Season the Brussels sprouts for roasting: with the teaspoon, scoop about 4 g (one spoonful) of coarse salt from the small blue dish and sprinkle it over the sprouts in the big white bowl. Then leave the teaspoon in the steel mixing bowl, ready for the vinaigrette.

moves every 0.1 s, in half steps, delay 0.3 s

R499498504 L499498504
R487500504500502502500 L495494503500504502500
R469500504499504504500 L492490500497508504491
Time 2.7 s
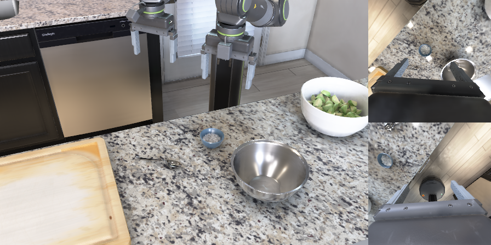C538 R478624483500600500410500543110e483595552 L527624448500600500590500457110e564596506

R452500505499506504500 L482484497497516506500
R442500507499508506500 L469476490496528509484
R435500508498508508500 L454470483493540515500
R431500509498510508500 L445464479490550519488
R426498512500510510500 L441460476488554522500
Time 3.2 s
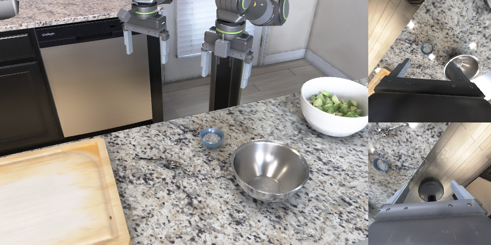C538 R470624484497600500412497547110e480595553 L524622447496600499585503448094e564595506

R422496513500510510500 L438456474485556524488
R420494515498512510500 L436454473481556523500
R417494517498512510500 L435450475479556523488
R419494519500510510500 L437448480477554522500
R421490519500510510500 L439446480475552522488
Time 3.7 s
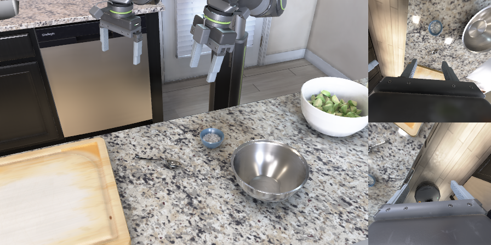C538 R450624486489599500417490555110e469596554 L508612439475597495549508413064e560586501

R424488522498510510500 L441444480473548521500
R426488522498510510500 L445440481473546521493
R433488522500510510500 L454446487476540520500
R439488521500508510500 L461454490477532516497
R450488519498508508500 L473466495481522513500
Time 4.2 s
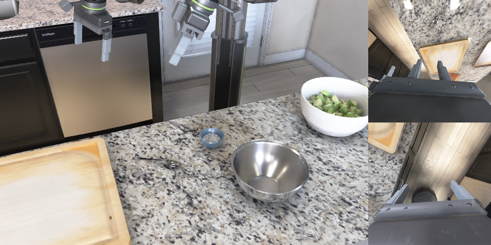C538 R428622490480598501424483563110e456595557 L491598433453588493500492400034e555574496

R456488518499508506500 L484476499488514508500
R471492515 L494488501495506503500
L499492504498502502500
R499498504500500502500
hold
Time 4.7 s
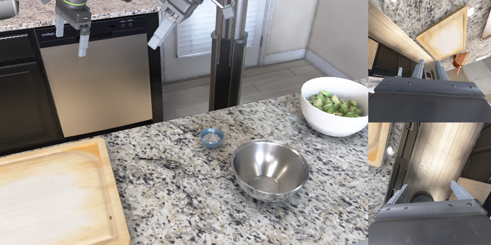C538 R412620495473596503431479569110e448594560 L482588429441581492479475406030e552567494

hold
R504498503
hold
R503496505 L502496509
L504496509
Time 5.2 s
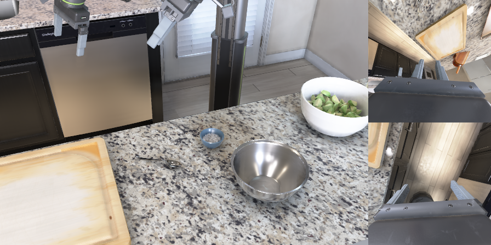C538 R412620495472596503431478569110e447594560 L482588429441580491478474406030e552566494

R503498505
hold
hold
hold
R502500502 L501500504
R502506502e499500494 L501506504e494496497
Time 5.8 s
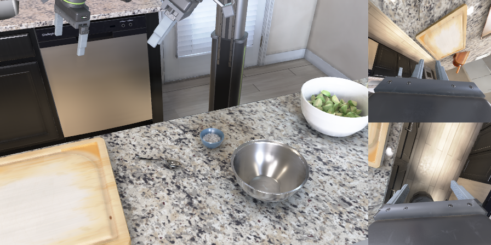C538 R412619496472596503431478569110e447594560 L482588430441580491479474406030e552567494

R501514504e499510494 L503516507e494506497
R501524504e499518494 L503524507e496514497
R502532502e499524494 L501532504e494520497
R502540502e499530494 L501540504e494526497
R502546502e501534496 L503546505e496530499
R502540502e499532494 L503540505e496528499
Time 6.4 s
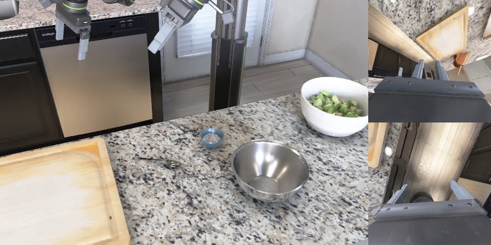C538 R412624496472596503431478569110e447598560 L482592430441580491479474406030e552570495

R501536504e499532494 L503536505e494526497
R501536504e499530494 L503536505e494526497
R501534504e499528494 L503534505e494524497
R502534502e499528494 L501534504e494524497
R502534502e500530492 L501536504e494524497
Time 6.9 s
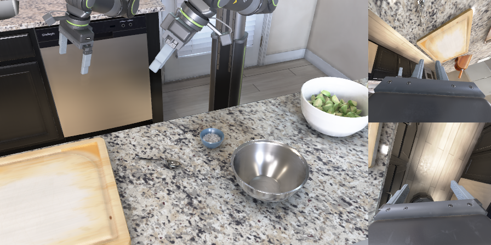C538 R412636496472596503431478569110e447609560 L482604430441580491478474406030e552582495

R502538502e499532494 L501538504e494528497
R502536502e499532494 L503536505e496528497
R502536502e499530494 L503534505e496526497
R502534502e499528494 L503534505e496526497
R501534504e499530494 L501534504e494526497
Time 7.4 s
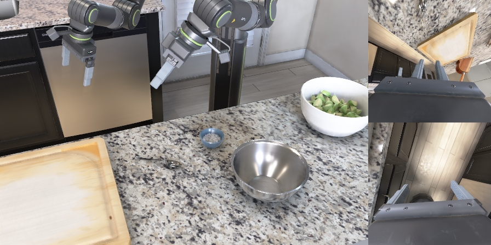C538 R412647496472596503431478569110e447619560 L482615430441580491479474406030e552592495

R501538504e499532494 L501538504e494528497
R502540502e499532494 L501538504e496528497
R502536502e499530494 L503536505e496528497
R502534502e499530494 L503534505e496526497
R502536502e499530494 L503538505e496528497
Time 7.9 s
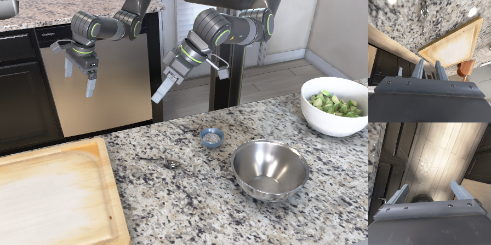C538 R412658496472596503431478569110e447630560 L482626430441580491479474406030e552603495

R502536502e499530494 L501536504e494526497
R501534504e499530494 L501534504e494526497
R501534504e499530494 L501534504e496526497
R500536502e499530494 L501536504e496526497
R502536502e499530494 L501536504e496528497
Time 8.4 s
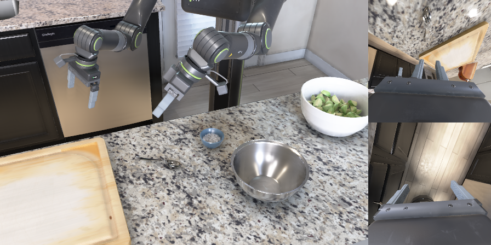C538 R412668496472596503431478569110e447640560 L482636430441580491479474406030e552614495

R502536502e499532494 L503536505e496528497
R502536502e499532494 L503534505e496528497
R502536502e499532494 L501534504e496528497
R502536502e499532494 L501536504e496528497
R501536504e499532494 L501536504e496528497
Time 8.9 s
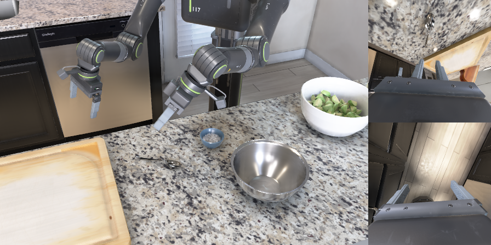C538 R412679496472596503431478569110e447651560 L482647430441580491478474406030e552624495

R501530504e497530493 L502530502e496524497
R500520502e498524491 L502520502e497518495
R500510502500500500500e498510491 L503510505
R502502502
hold
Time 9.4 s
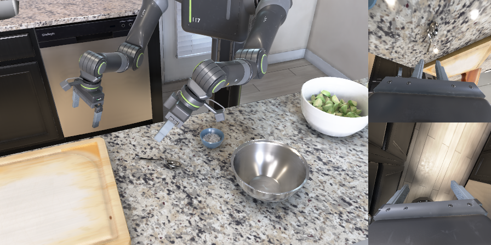C538 R412688496472596503431478569110e447662560 L482657430441580491479474406030e552634495

hold
hold
L502502502
L500506502
L500514500500500500497
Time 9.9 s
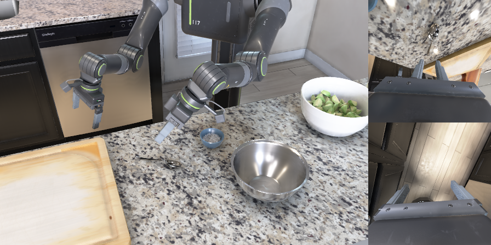C538 R412689496472596503431478569110e447664560 L482657430441580491479474406030e552637494

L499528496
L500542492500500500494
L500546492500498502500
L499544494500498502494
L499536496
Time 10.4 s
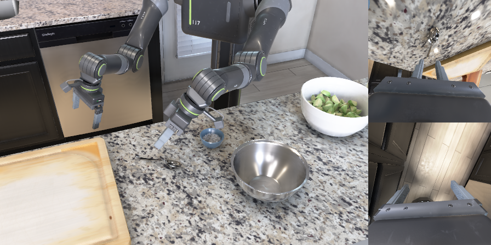C538 R412689496472596503431478569110e447664560 L482663429441580492478474406030e552636495

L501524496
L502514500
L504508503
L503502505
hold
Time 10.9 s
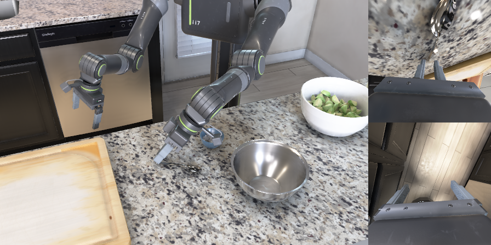C538 R412689496472596503431478569110e447664560 L481673426440580491479474406022e550635495

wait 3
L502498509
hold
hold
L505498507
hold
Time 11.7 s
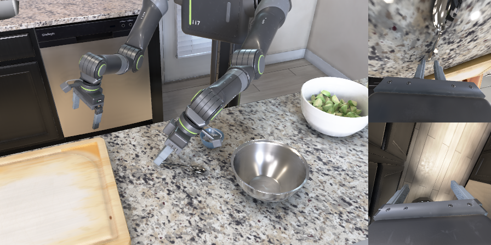C538 R412689496472596503431478569110e447664560 L481674426440580491479474406022e550635495

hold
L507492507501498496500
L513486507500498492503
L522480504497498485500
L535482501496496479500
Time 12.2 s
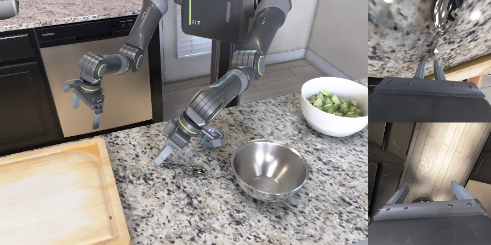C538 R412689496472596503431478569110e447664560 L481674426440580491479474406022e550636495

L546488495495494473500
L555496488494492468500
L556502486494492468500
L551506487495494471496
L536512491496496479500
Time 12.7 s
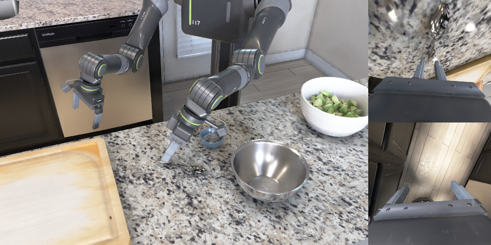C538 R412689496472596503431478569110e447664560 L488671425455588487479475406025e550634495

L523516496496498487495
L512514500
L506508503
hold
hold
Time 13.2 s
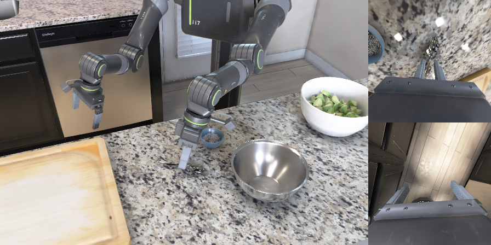C538 R412689496472596503431478569110e447664560 L499674420477595481478476406020e549630494

hold
L503500507500500500493
L503500507500500500480
hold
hold
hold
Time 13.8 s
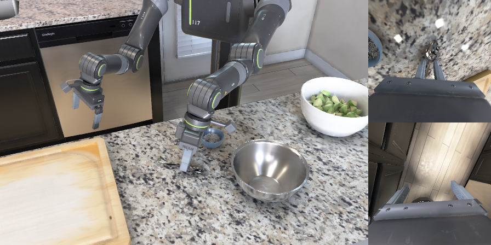C538 R412689496472596503431478569110e447664560 L499675420477596481478476406020e548629494

hold
hold
hold
hold
hold
L504496509
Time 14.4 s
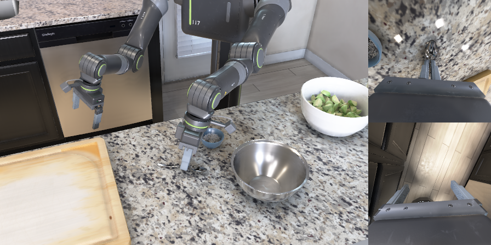C538 R412689496472596503431478569110e447664560 L499675419477596481478476406005e548629494

L504490513
L501484518
L499480528
L496476542
L491478555500502500500
L486482564500504500500
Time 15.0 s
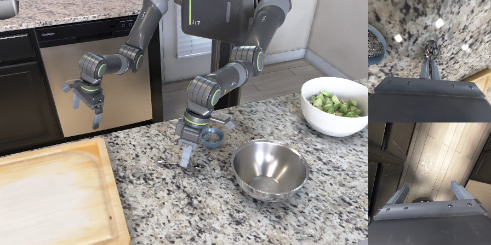C538 R412689496472596503431478569110e447664560 L499673422477596481478476406005e549632494

L485484568500504500500
L486486564502504500500
L487488555
L490492539
L495494524500502498500
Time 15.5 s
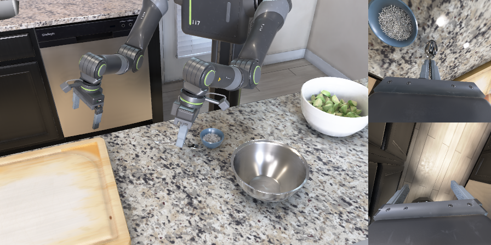C538 R412689496472596503431478569110e447664560 L496668437477595481476475406005e549646500

L499498514
L501498506
hold
hold
hold
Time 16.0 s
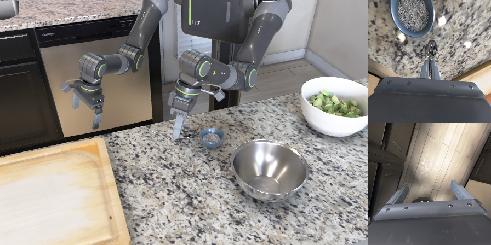C538 R412689496472596503431478569110e447664560 L494667445477596482474476406005e547651503

hold
L500498498
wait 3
L502500502
R502496502
R502492502e499488496 Le500492500
R502486502e499482496
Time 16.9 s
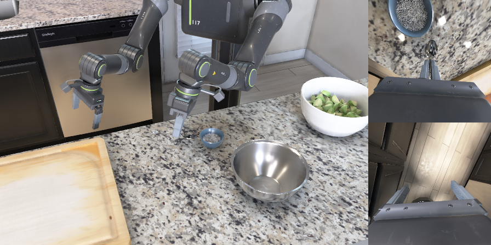C538 R412689496472596503431478569110e447664560 L493667444477596482474476406005e547650503

R502482502e499480496 Le502488502
R502480502e499476496 Le502488502
R502478502e499472496 Le502484502
R502474502e501468496 Le501482504
R502470502e501466496 L502500502e501480504
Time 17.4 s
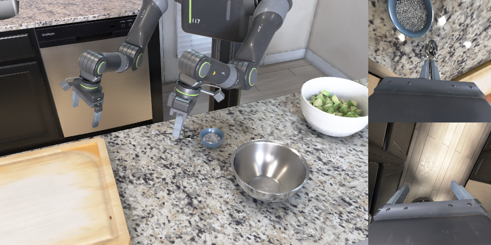C538 R412687496472596503431478569110e447661560 L493667444477596482474476406005e547649504

R502466502e499462496 Le501480506
R502464502e499460496 Le503476507
R502462502e499458496 Le503474507
R502460502e499456496 Le503474507
R502458502e499456496 Le501472506
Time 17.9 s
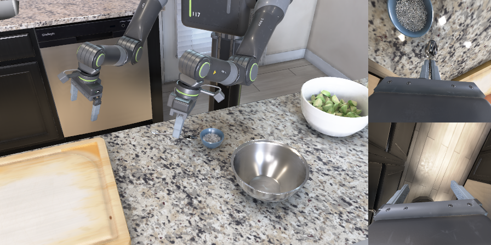C538 R412680496472596503431478569110e447654560 L493667444477596482474476406005e548646506

R502456502e499454496 Le501470506
R502456502e499452496 Le503470507
R502454502e499452496 Le501468506
R502454502e499452494 Le501468504
R502456502e499454494 Le501468504
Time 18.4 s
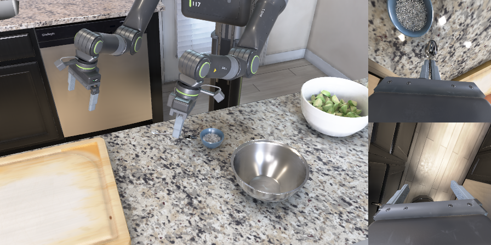C538 R412669496472596503431478569110e447643560 L493667444477596482474476406005e549640508

R502458502e499454496 Le499466504
R502458502e499454496 Le499464504
R502460502e499454496 Le500464502
R501462504e499456496 Le500462502
R501460504e501454496 Le500460502
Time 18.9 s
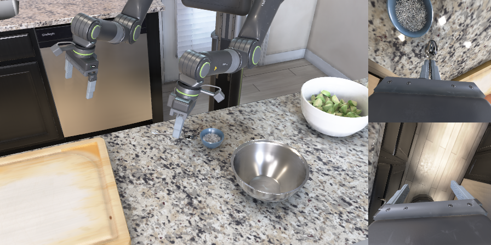C538 R412657496472596503431478569110e447632559 L493667444477596482474476406005e549632511

R502460502e501454496 Le498458500
R502462502e501454496 Le498458500
R502466502e501456496 Le498456498
R502468502e501458496 Le496456497
R504470503e501464496 L502496502e497462495
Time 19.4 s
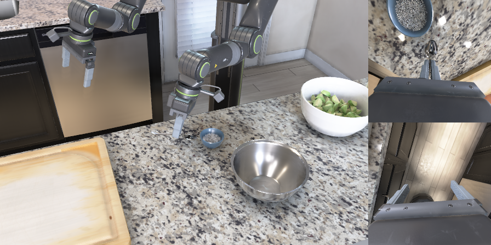C538 R412646496472596503431478569110e447621560 L493667444477596482474476406005e550624513

R504474503e501468494 Le497468495
R502476502e499472494 Le497470495
R502480502e499474496 Le497472493
R502484502e499478496
R502488502 L501494504
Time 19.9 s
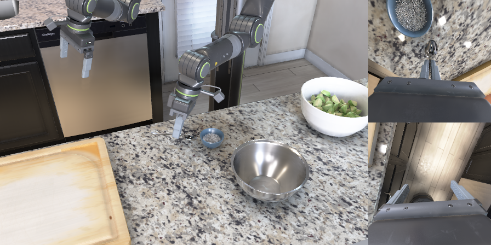C538 R412638496472596503431478569110e447612560 L493667444477596482474476406005e550615514

R501492504
hold
L504496503
hold
hold
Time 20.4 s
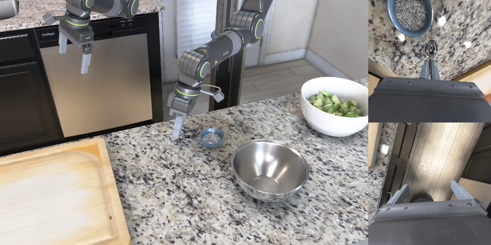C538 R412635496472596503431478569110e447609560 L493667444477596482474476406005e549612514

L504494511
L508490520502500500500
L512486535506500499500
L518484546509502498500
L527486558511504498500
L538490564513504496500
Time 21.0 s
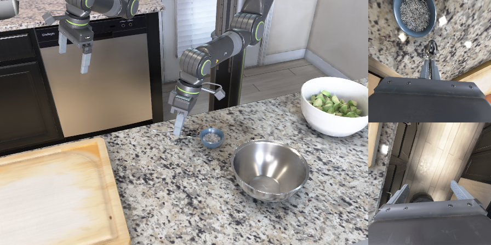C538 R412634496472596503431478569110e447609560 L494666446477596483474477406005e550614515

L547498560515504497500
L556506549515506497500
L565512535513508494500
L569516523511510494500
L569518509511510496500
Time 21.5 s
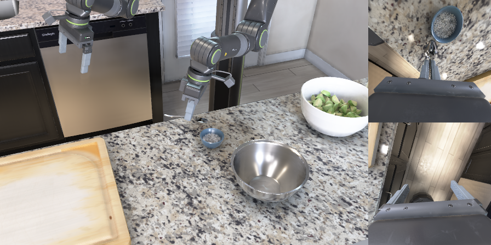C538 R412634496472596503431478569110e447609560 L504664461479598494471488405005e556624523

L565522500509508498500
L558524497506508499500
R502498502 L545524497502506498500
L531522496
L519518498500502500500
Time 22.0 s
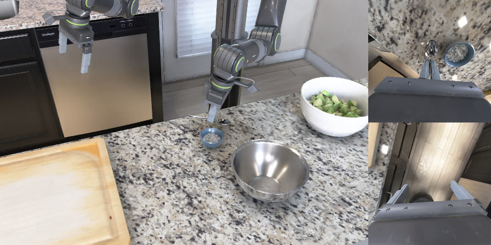C538 R412634496472596503431478569110e447609560 L522669465483598505462499407005e568629524

L508510500
L502506502
L500502502
hold
hold
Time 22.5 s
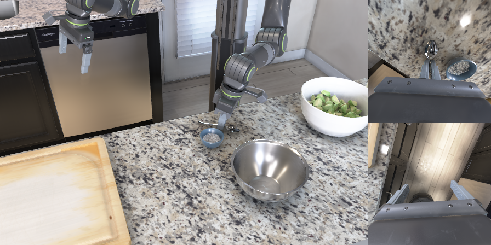C538 R412634496472596503431478569110e447609560 L528675463483598507460500408005e573630523

hold
hold
L500498502500500500527
hold
hold
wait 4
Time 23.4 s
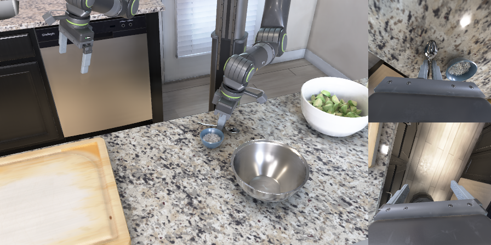C538 R412634496472596503431478569110e447609560 L528675463483598507460500408017e573630523

L501496504497500493500
L499496504494500487500
L497496504490500478503
L495496505486500467500
L493496507483500460500
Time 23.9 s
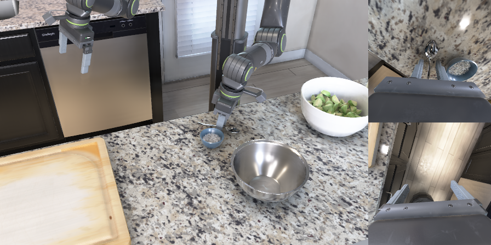C538 R412634496472596503431478569110e447609560 L528675463487599506460500408032e572630524

L491494506480500455500
L491494506480500455500
L493494507480500455500
L493496507480500453500
L491496506480500455496
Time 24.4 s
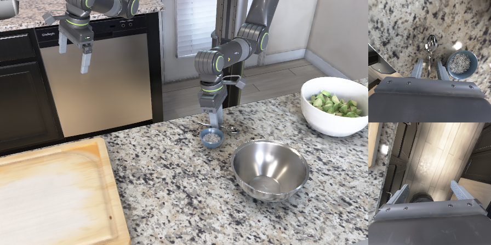C538 R412634496472596503431478569110e447609560 L525674464521597491460500408035e558629529

L493498507483500462500
L493502507486500467500
L495502505490500478500
L501502504492502488500
L504502503497502495500
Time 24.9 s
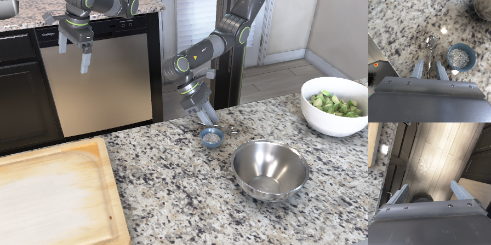C538 R412634496472596503431478569110e447609560 L523674465557579476460500408031e543623533

hold
hold
hold
L504496503500500500469
hold
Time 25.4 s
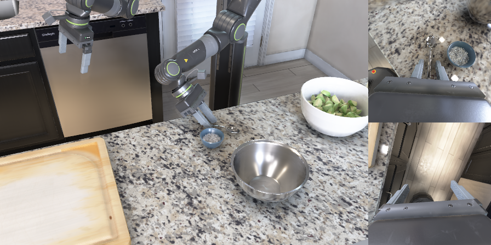C538 R412634496472596503431478569110e447609560 L522675466563572472459500409031e538620532

hold
hold
hold
hold
hold
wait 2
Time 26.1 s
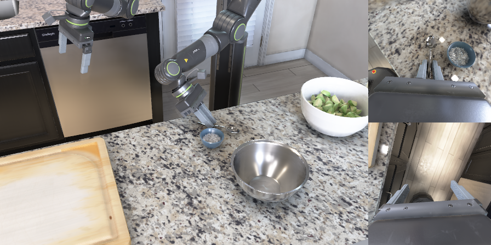C538 R412634496472596503431478569110e447609560 L522675466563572472460500409007e539620533

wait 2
L502494502
L502486502
L502474502502500502500
L500464500503502505500
L494454497506508509500
L487448495511512516500
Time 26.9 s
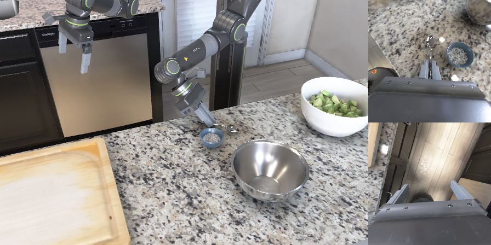C538 R412634496472596503431478569110e447609560 L522673465563572472459500409006e538620533

L477448492517518526500
L472450488522524533500
L468456488525528537500
L468462488527530538500
L469466490528528536500
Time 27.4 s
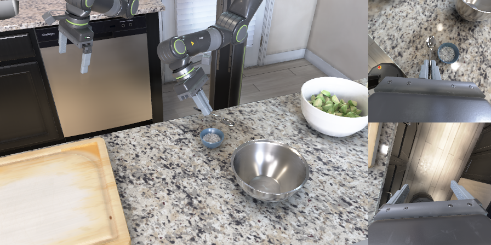C538 R412634496472596503431478569110e447609560 L517660464547585475449503414006e540622533

L475470493522522533500
L482478497516516523500
L490486500510510514500
L498492502505504507500
L500496502
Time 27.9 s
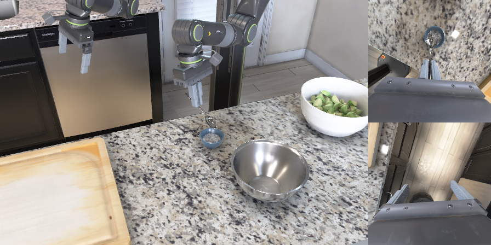C538 R412634495472596503431478569110e447609560 L509651460512599489428500430006e546618522

hold
L502500502500500500500
hold
L504498501507500505500
L507498497514500513500
L510498492519500518500
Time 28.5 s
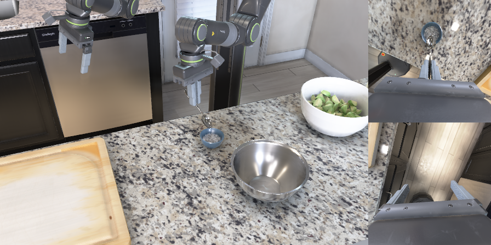C538 R412634496472596503431478569110e447609560 L507650460507599492426500433006e548617520

L512498492524500523500
L511502494522500523500
L509506494517500518500
L507516497510500510500
L504524501504500503500
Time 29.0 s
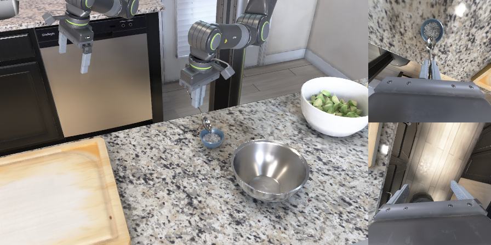C538 R412634496472596503431478569110e447609560 L509650458492599509426500433006e554614513

L501526504495500495500
L499522506486500487500
L497520507479500482500
L497518507476500479500
L497518507476500477500
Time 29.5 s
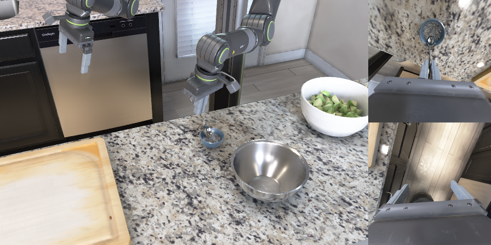C538 R412634496472596503431478569110e447609560 L510656457489599513426500433006e557613510

L497516506476500477500
L501518504474500477500
L504518503474500477500
L504518499476500479500
L507518497476500479500
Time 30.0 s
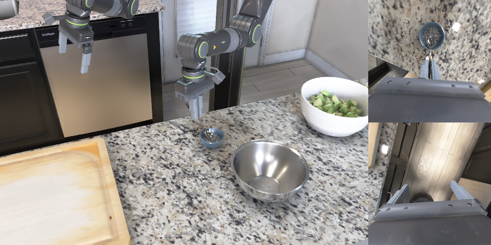C538 R412634496472596503431478569110e447609560 L509661458509599490426500433006e549618520

L507514497476500477500
L506510499476500477500
L504510501476500479500
L501510504476500479500
L499508504474500477500
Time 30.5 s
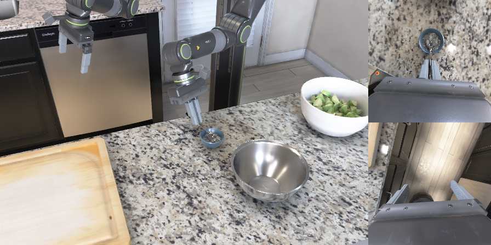C538 R412634496472596503431478569110e447609560 L510666457530590468426500433006e543621530

L499508506476500477500
L499504506476500479500
L501500504476500479500
L504496503474500477500
L506492501476500477500
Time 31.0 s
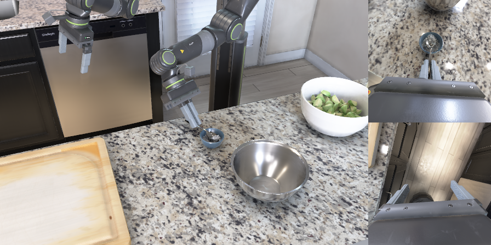C538 R412634496472596503431478569110e447609560 L509669458548571449426500432006e537621537

L506490499481500484500
L506488499488500489500
L506488503496500497500
L503488507504500503500
hold
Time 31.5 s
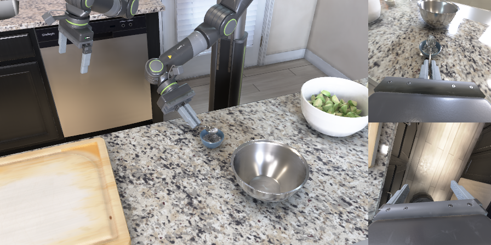C538 R412634496472596503431478569110e447609560 L509668457559549436426500432006e532617537

hold
hold
hold
hold
L506496503
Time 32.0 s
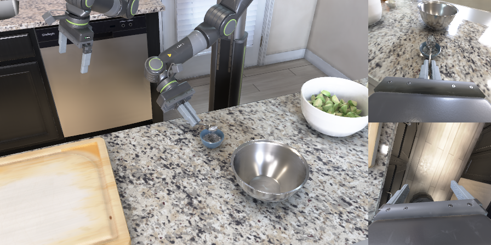C538 R412634496472596503431478569110e447609560 L509667458559549436426500432006e531617537

L507494503
hold
hold
L506498503
hold
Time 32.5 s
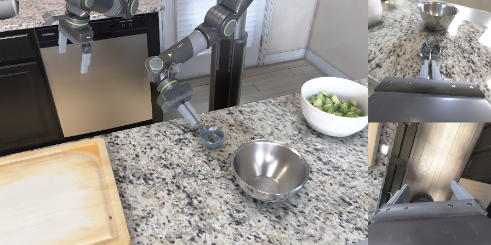C538 R412634496472596503431478569110e447609560 L509667458559549436426500432006e532618538

hold
L510494500500500502500
L519488496502500502500
L531480488504500503500
L543474480505500505500
L556468476505500507500
L566460474505498507500
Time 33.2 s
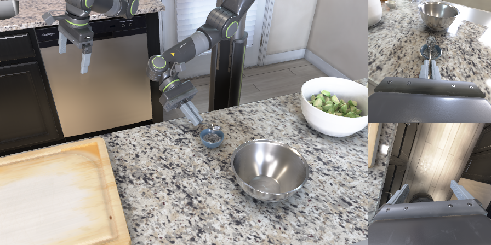C538 R412634496472596503431478569110e447609560 L512665457558551436426500432006e533620539

L573458479507496505500
L579458483505494505500
L582460489504492503500
L582462496504490503500
L583464502504488503500
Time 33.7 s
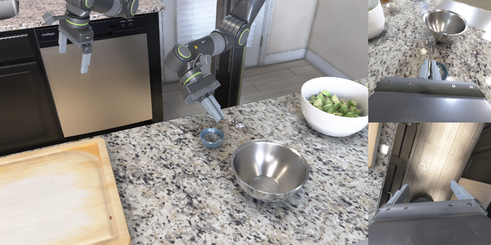C538 R412634496472596503431478569110e447609560 L528656450556558441428499431006e543627539

L584466508502488502500
L584470516502488502500
L585474525502488500500
L583480534502488502500
L577484543499488506500
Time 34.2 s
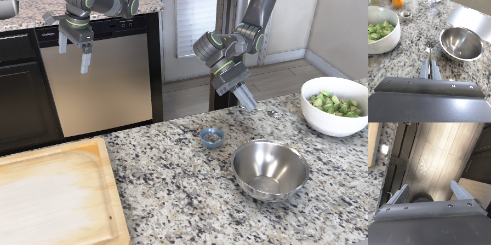C538 R412634496472596503431478569110e447609560 L551646449559562448435499424006e556633537

L570488548497490507500
L565490553496490511500
L560492556493492515500
L555496555491492517500
L547498550490492520500
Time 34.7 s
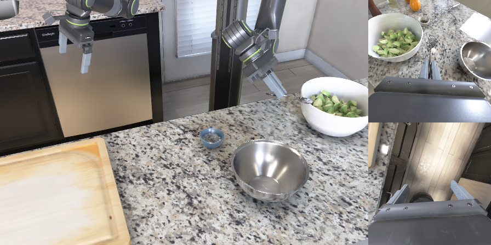C538 R412634496472596503431478569110e447609560 L572642460560565454443495418006e571639541

L539498540488490522500
L531498528485490524500
L525498519485490526500
L520498512482488529500
L517498509480488529500
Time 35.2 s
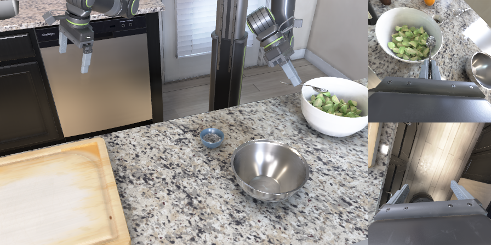C538 R412634496472596503431478569110e447609560 L585641473551571451452476416006e588643550

L516498511480490529500
L515498515478490528500
L517498519479488526500
L518496524479488524500
L524496525481490523500
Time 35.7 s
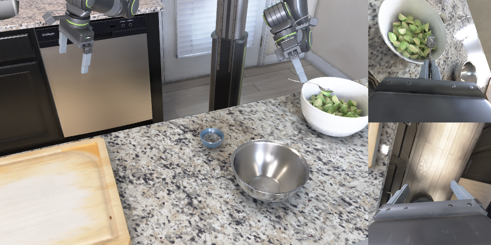C538 R412634495472596503431478569110e447609560 L591641475536573442471450418006e606642554

L532498524482492519500
L540498516482492517500
L544496506485492515500
L542496494487494516500
L538496481487494514500
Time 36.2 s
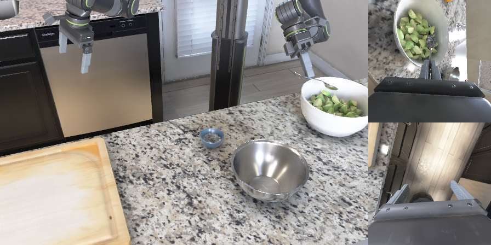C538 R412634496472596503431478569110e447609560 L597640481527568432492432428006e625638565

L528494471485494513500
L515492462485494513500
L499492463483492513500
L484492466481492515500
L474490479479492516500
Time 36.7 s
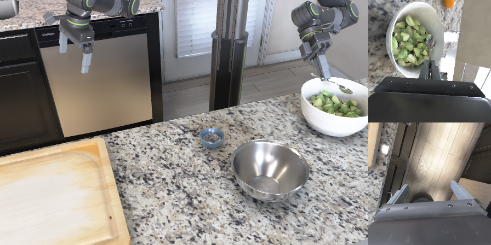C538 R413634495472596503431478569110e447609560 L607640476522562425507422437006e647623566

L471490490476490518500
L473490505474490519500
L476490518474490517500
L485492524479492516500
L492494521481494513500
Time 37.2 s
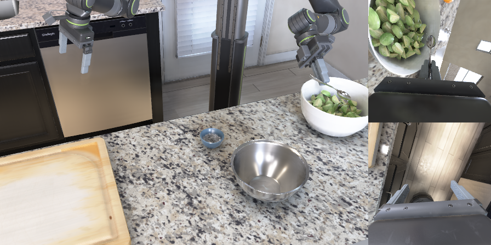C538 R412634495472596503431478569110e447609560 L602638469520550416525414455006e640629567

L497496516488494508500
L498496510493496505500
L499498506
L499500504498500502500
hold
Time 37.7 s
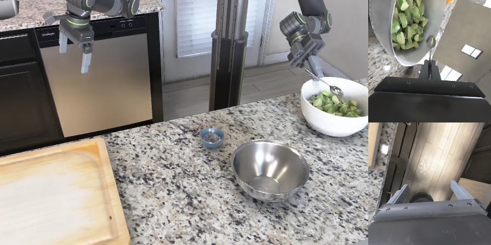C538 R412634496472596503431478569110e447609560 L599636473520538410538412471006e631636579

hold
hold
hold
hold
L496498501
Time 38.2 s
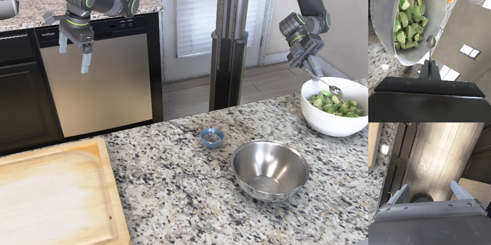C538 R412634496472596503431478569110e447609560 L599637473520537409539412473006e630636580

hold
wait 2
L496498501503504496500
L491496496504508491500
L484494489507516485500
L477492481510522478500
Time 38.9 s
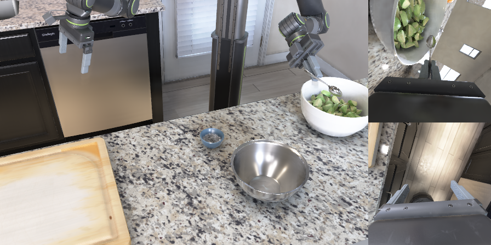C538 R412634496472596503431478569110e447609560 L599637473520537409539412473006e629636580

L468490474516530470500
L462492466519536465500
L459494459520540461500
L458496455520542459500
L456498453522542459500
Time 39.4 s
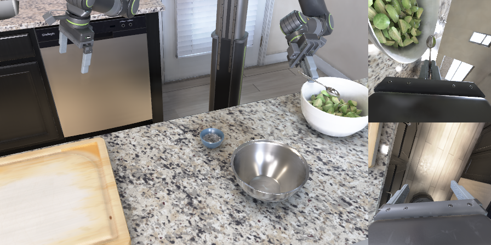C538 R412634496472596503431478569110e447609560 L593635469511543410517410459006e631635572

L455500449522542459500
L455502447520542459500
L456504445520544459500
L454504440522544459500
L455506436522542459500
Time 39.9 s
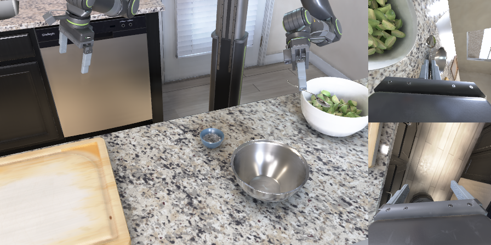C538 R413634495472596503431478569110e447609560 L581635455497559419464424446006e628633549

L456508434520542459500
L456508432518542459500
L454510432518540461500
L454514430517536465500
L454516430514530470500
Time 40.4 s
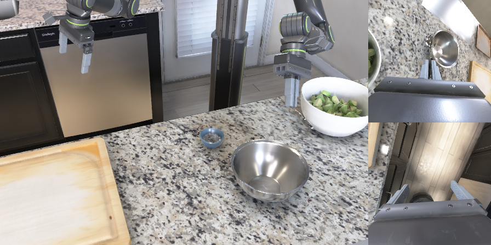C538 R412634495472596503431478569110e447609560 L569638437493576436420458458006e611628526

L456518434511526474500
L462520446508520479500
L470516457505514487500
L479510472502508492500
L489506484501504494500
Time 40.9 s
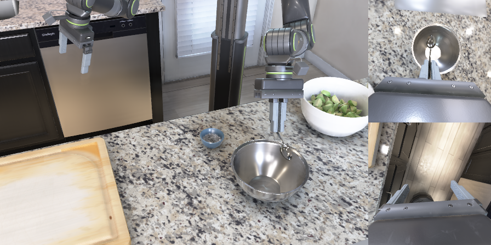C538 R412634495472596503431478569110e447609560 L556643416500587450402491484006e588617507

L497502493
L500498500
hold
hold
hold
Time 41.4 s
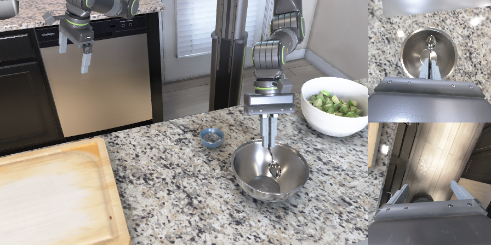C538 R412634496472596503431478569110e447609560 L551646408504588453400500492006e578609501

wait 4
L501506506
L501520506
L501536504
L502548502
L501552504
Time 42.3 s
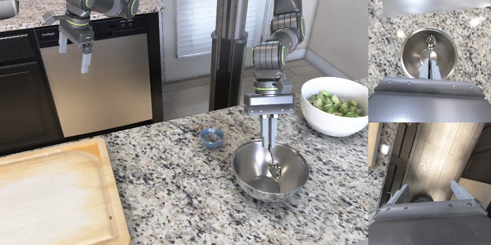C538 R412634496472596503431478569110e447609560 L551647409504588453400500491006e578609502

L501548506
L501538506
L501526506
L499514506
L499506506
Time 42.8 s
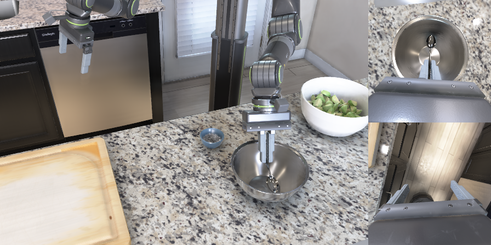C538 R412634495472596503431478569110e447609560 L551660409504588453400500491006e577611503

L501500504
hold
hold
hold
hold
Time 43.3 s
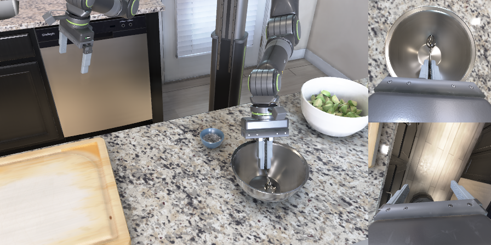C538 R412634496472596503431478569110e447609560 L551665409504588453400500491006e576612504

hold
hold
hold
L499496504500502500520
hold
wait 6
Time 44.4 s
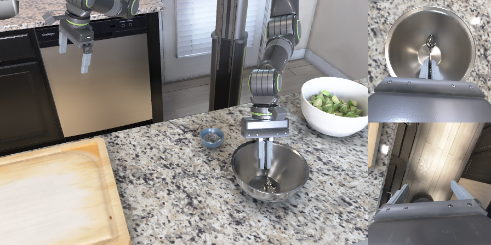C538 R412634495472596503431478569110e447609560 L551665409503588453400500492006e576612504

hold
hold
L501492506
L500484508
L500472512500500500504
L501458516
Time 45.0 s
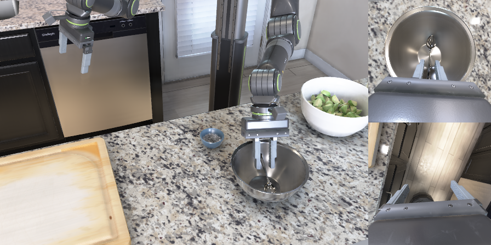C538 R412634495472596503431478569110e447609560 L551665409503588453400500492026e576612504

L500442520500498500515
L499426526
L499418535500500500533
L498414540
L498416540500500500520
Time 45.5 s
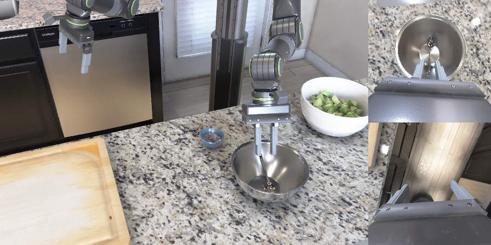C538 R412634495472596503431478569110e447609560 L551654412504588453400500492035e579614505

L497426536
L498442530500500500506
L498460520
L500478512
hold
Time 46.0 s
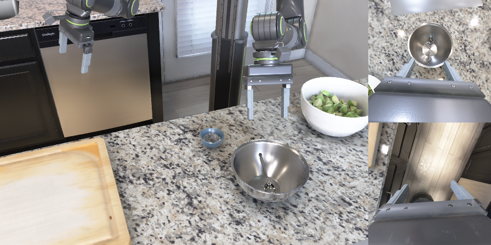C538 R412634496472596503431478569110e447609560 L551632422503588453400499492080e582615506

hold
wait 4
L498498502
hold
hold
hold
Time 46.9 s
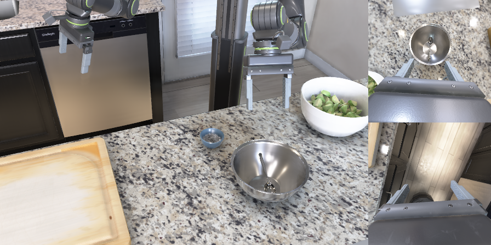C538 R412634496472596503431478569110e447609560 L551629424503588453400500492080e583615505

hold
hold
hold
hold
hold
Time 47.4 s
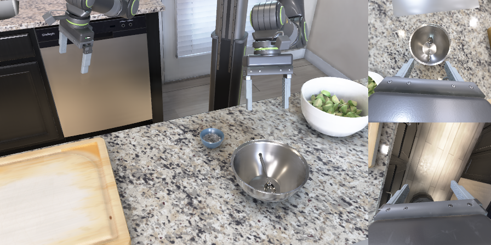C538 R412634496472596503431478569110e447609560 L550629424503588453400500492080e582614505

hold
hold
hold
hold
hold
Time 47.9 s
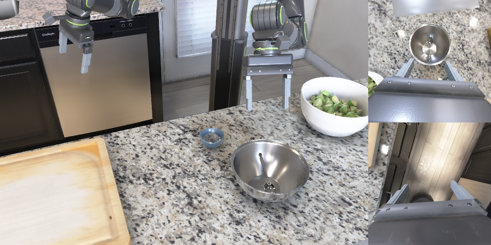C538 R412634496472596503431478569110e447609560 L550629424503588453400500492080e583614505

done
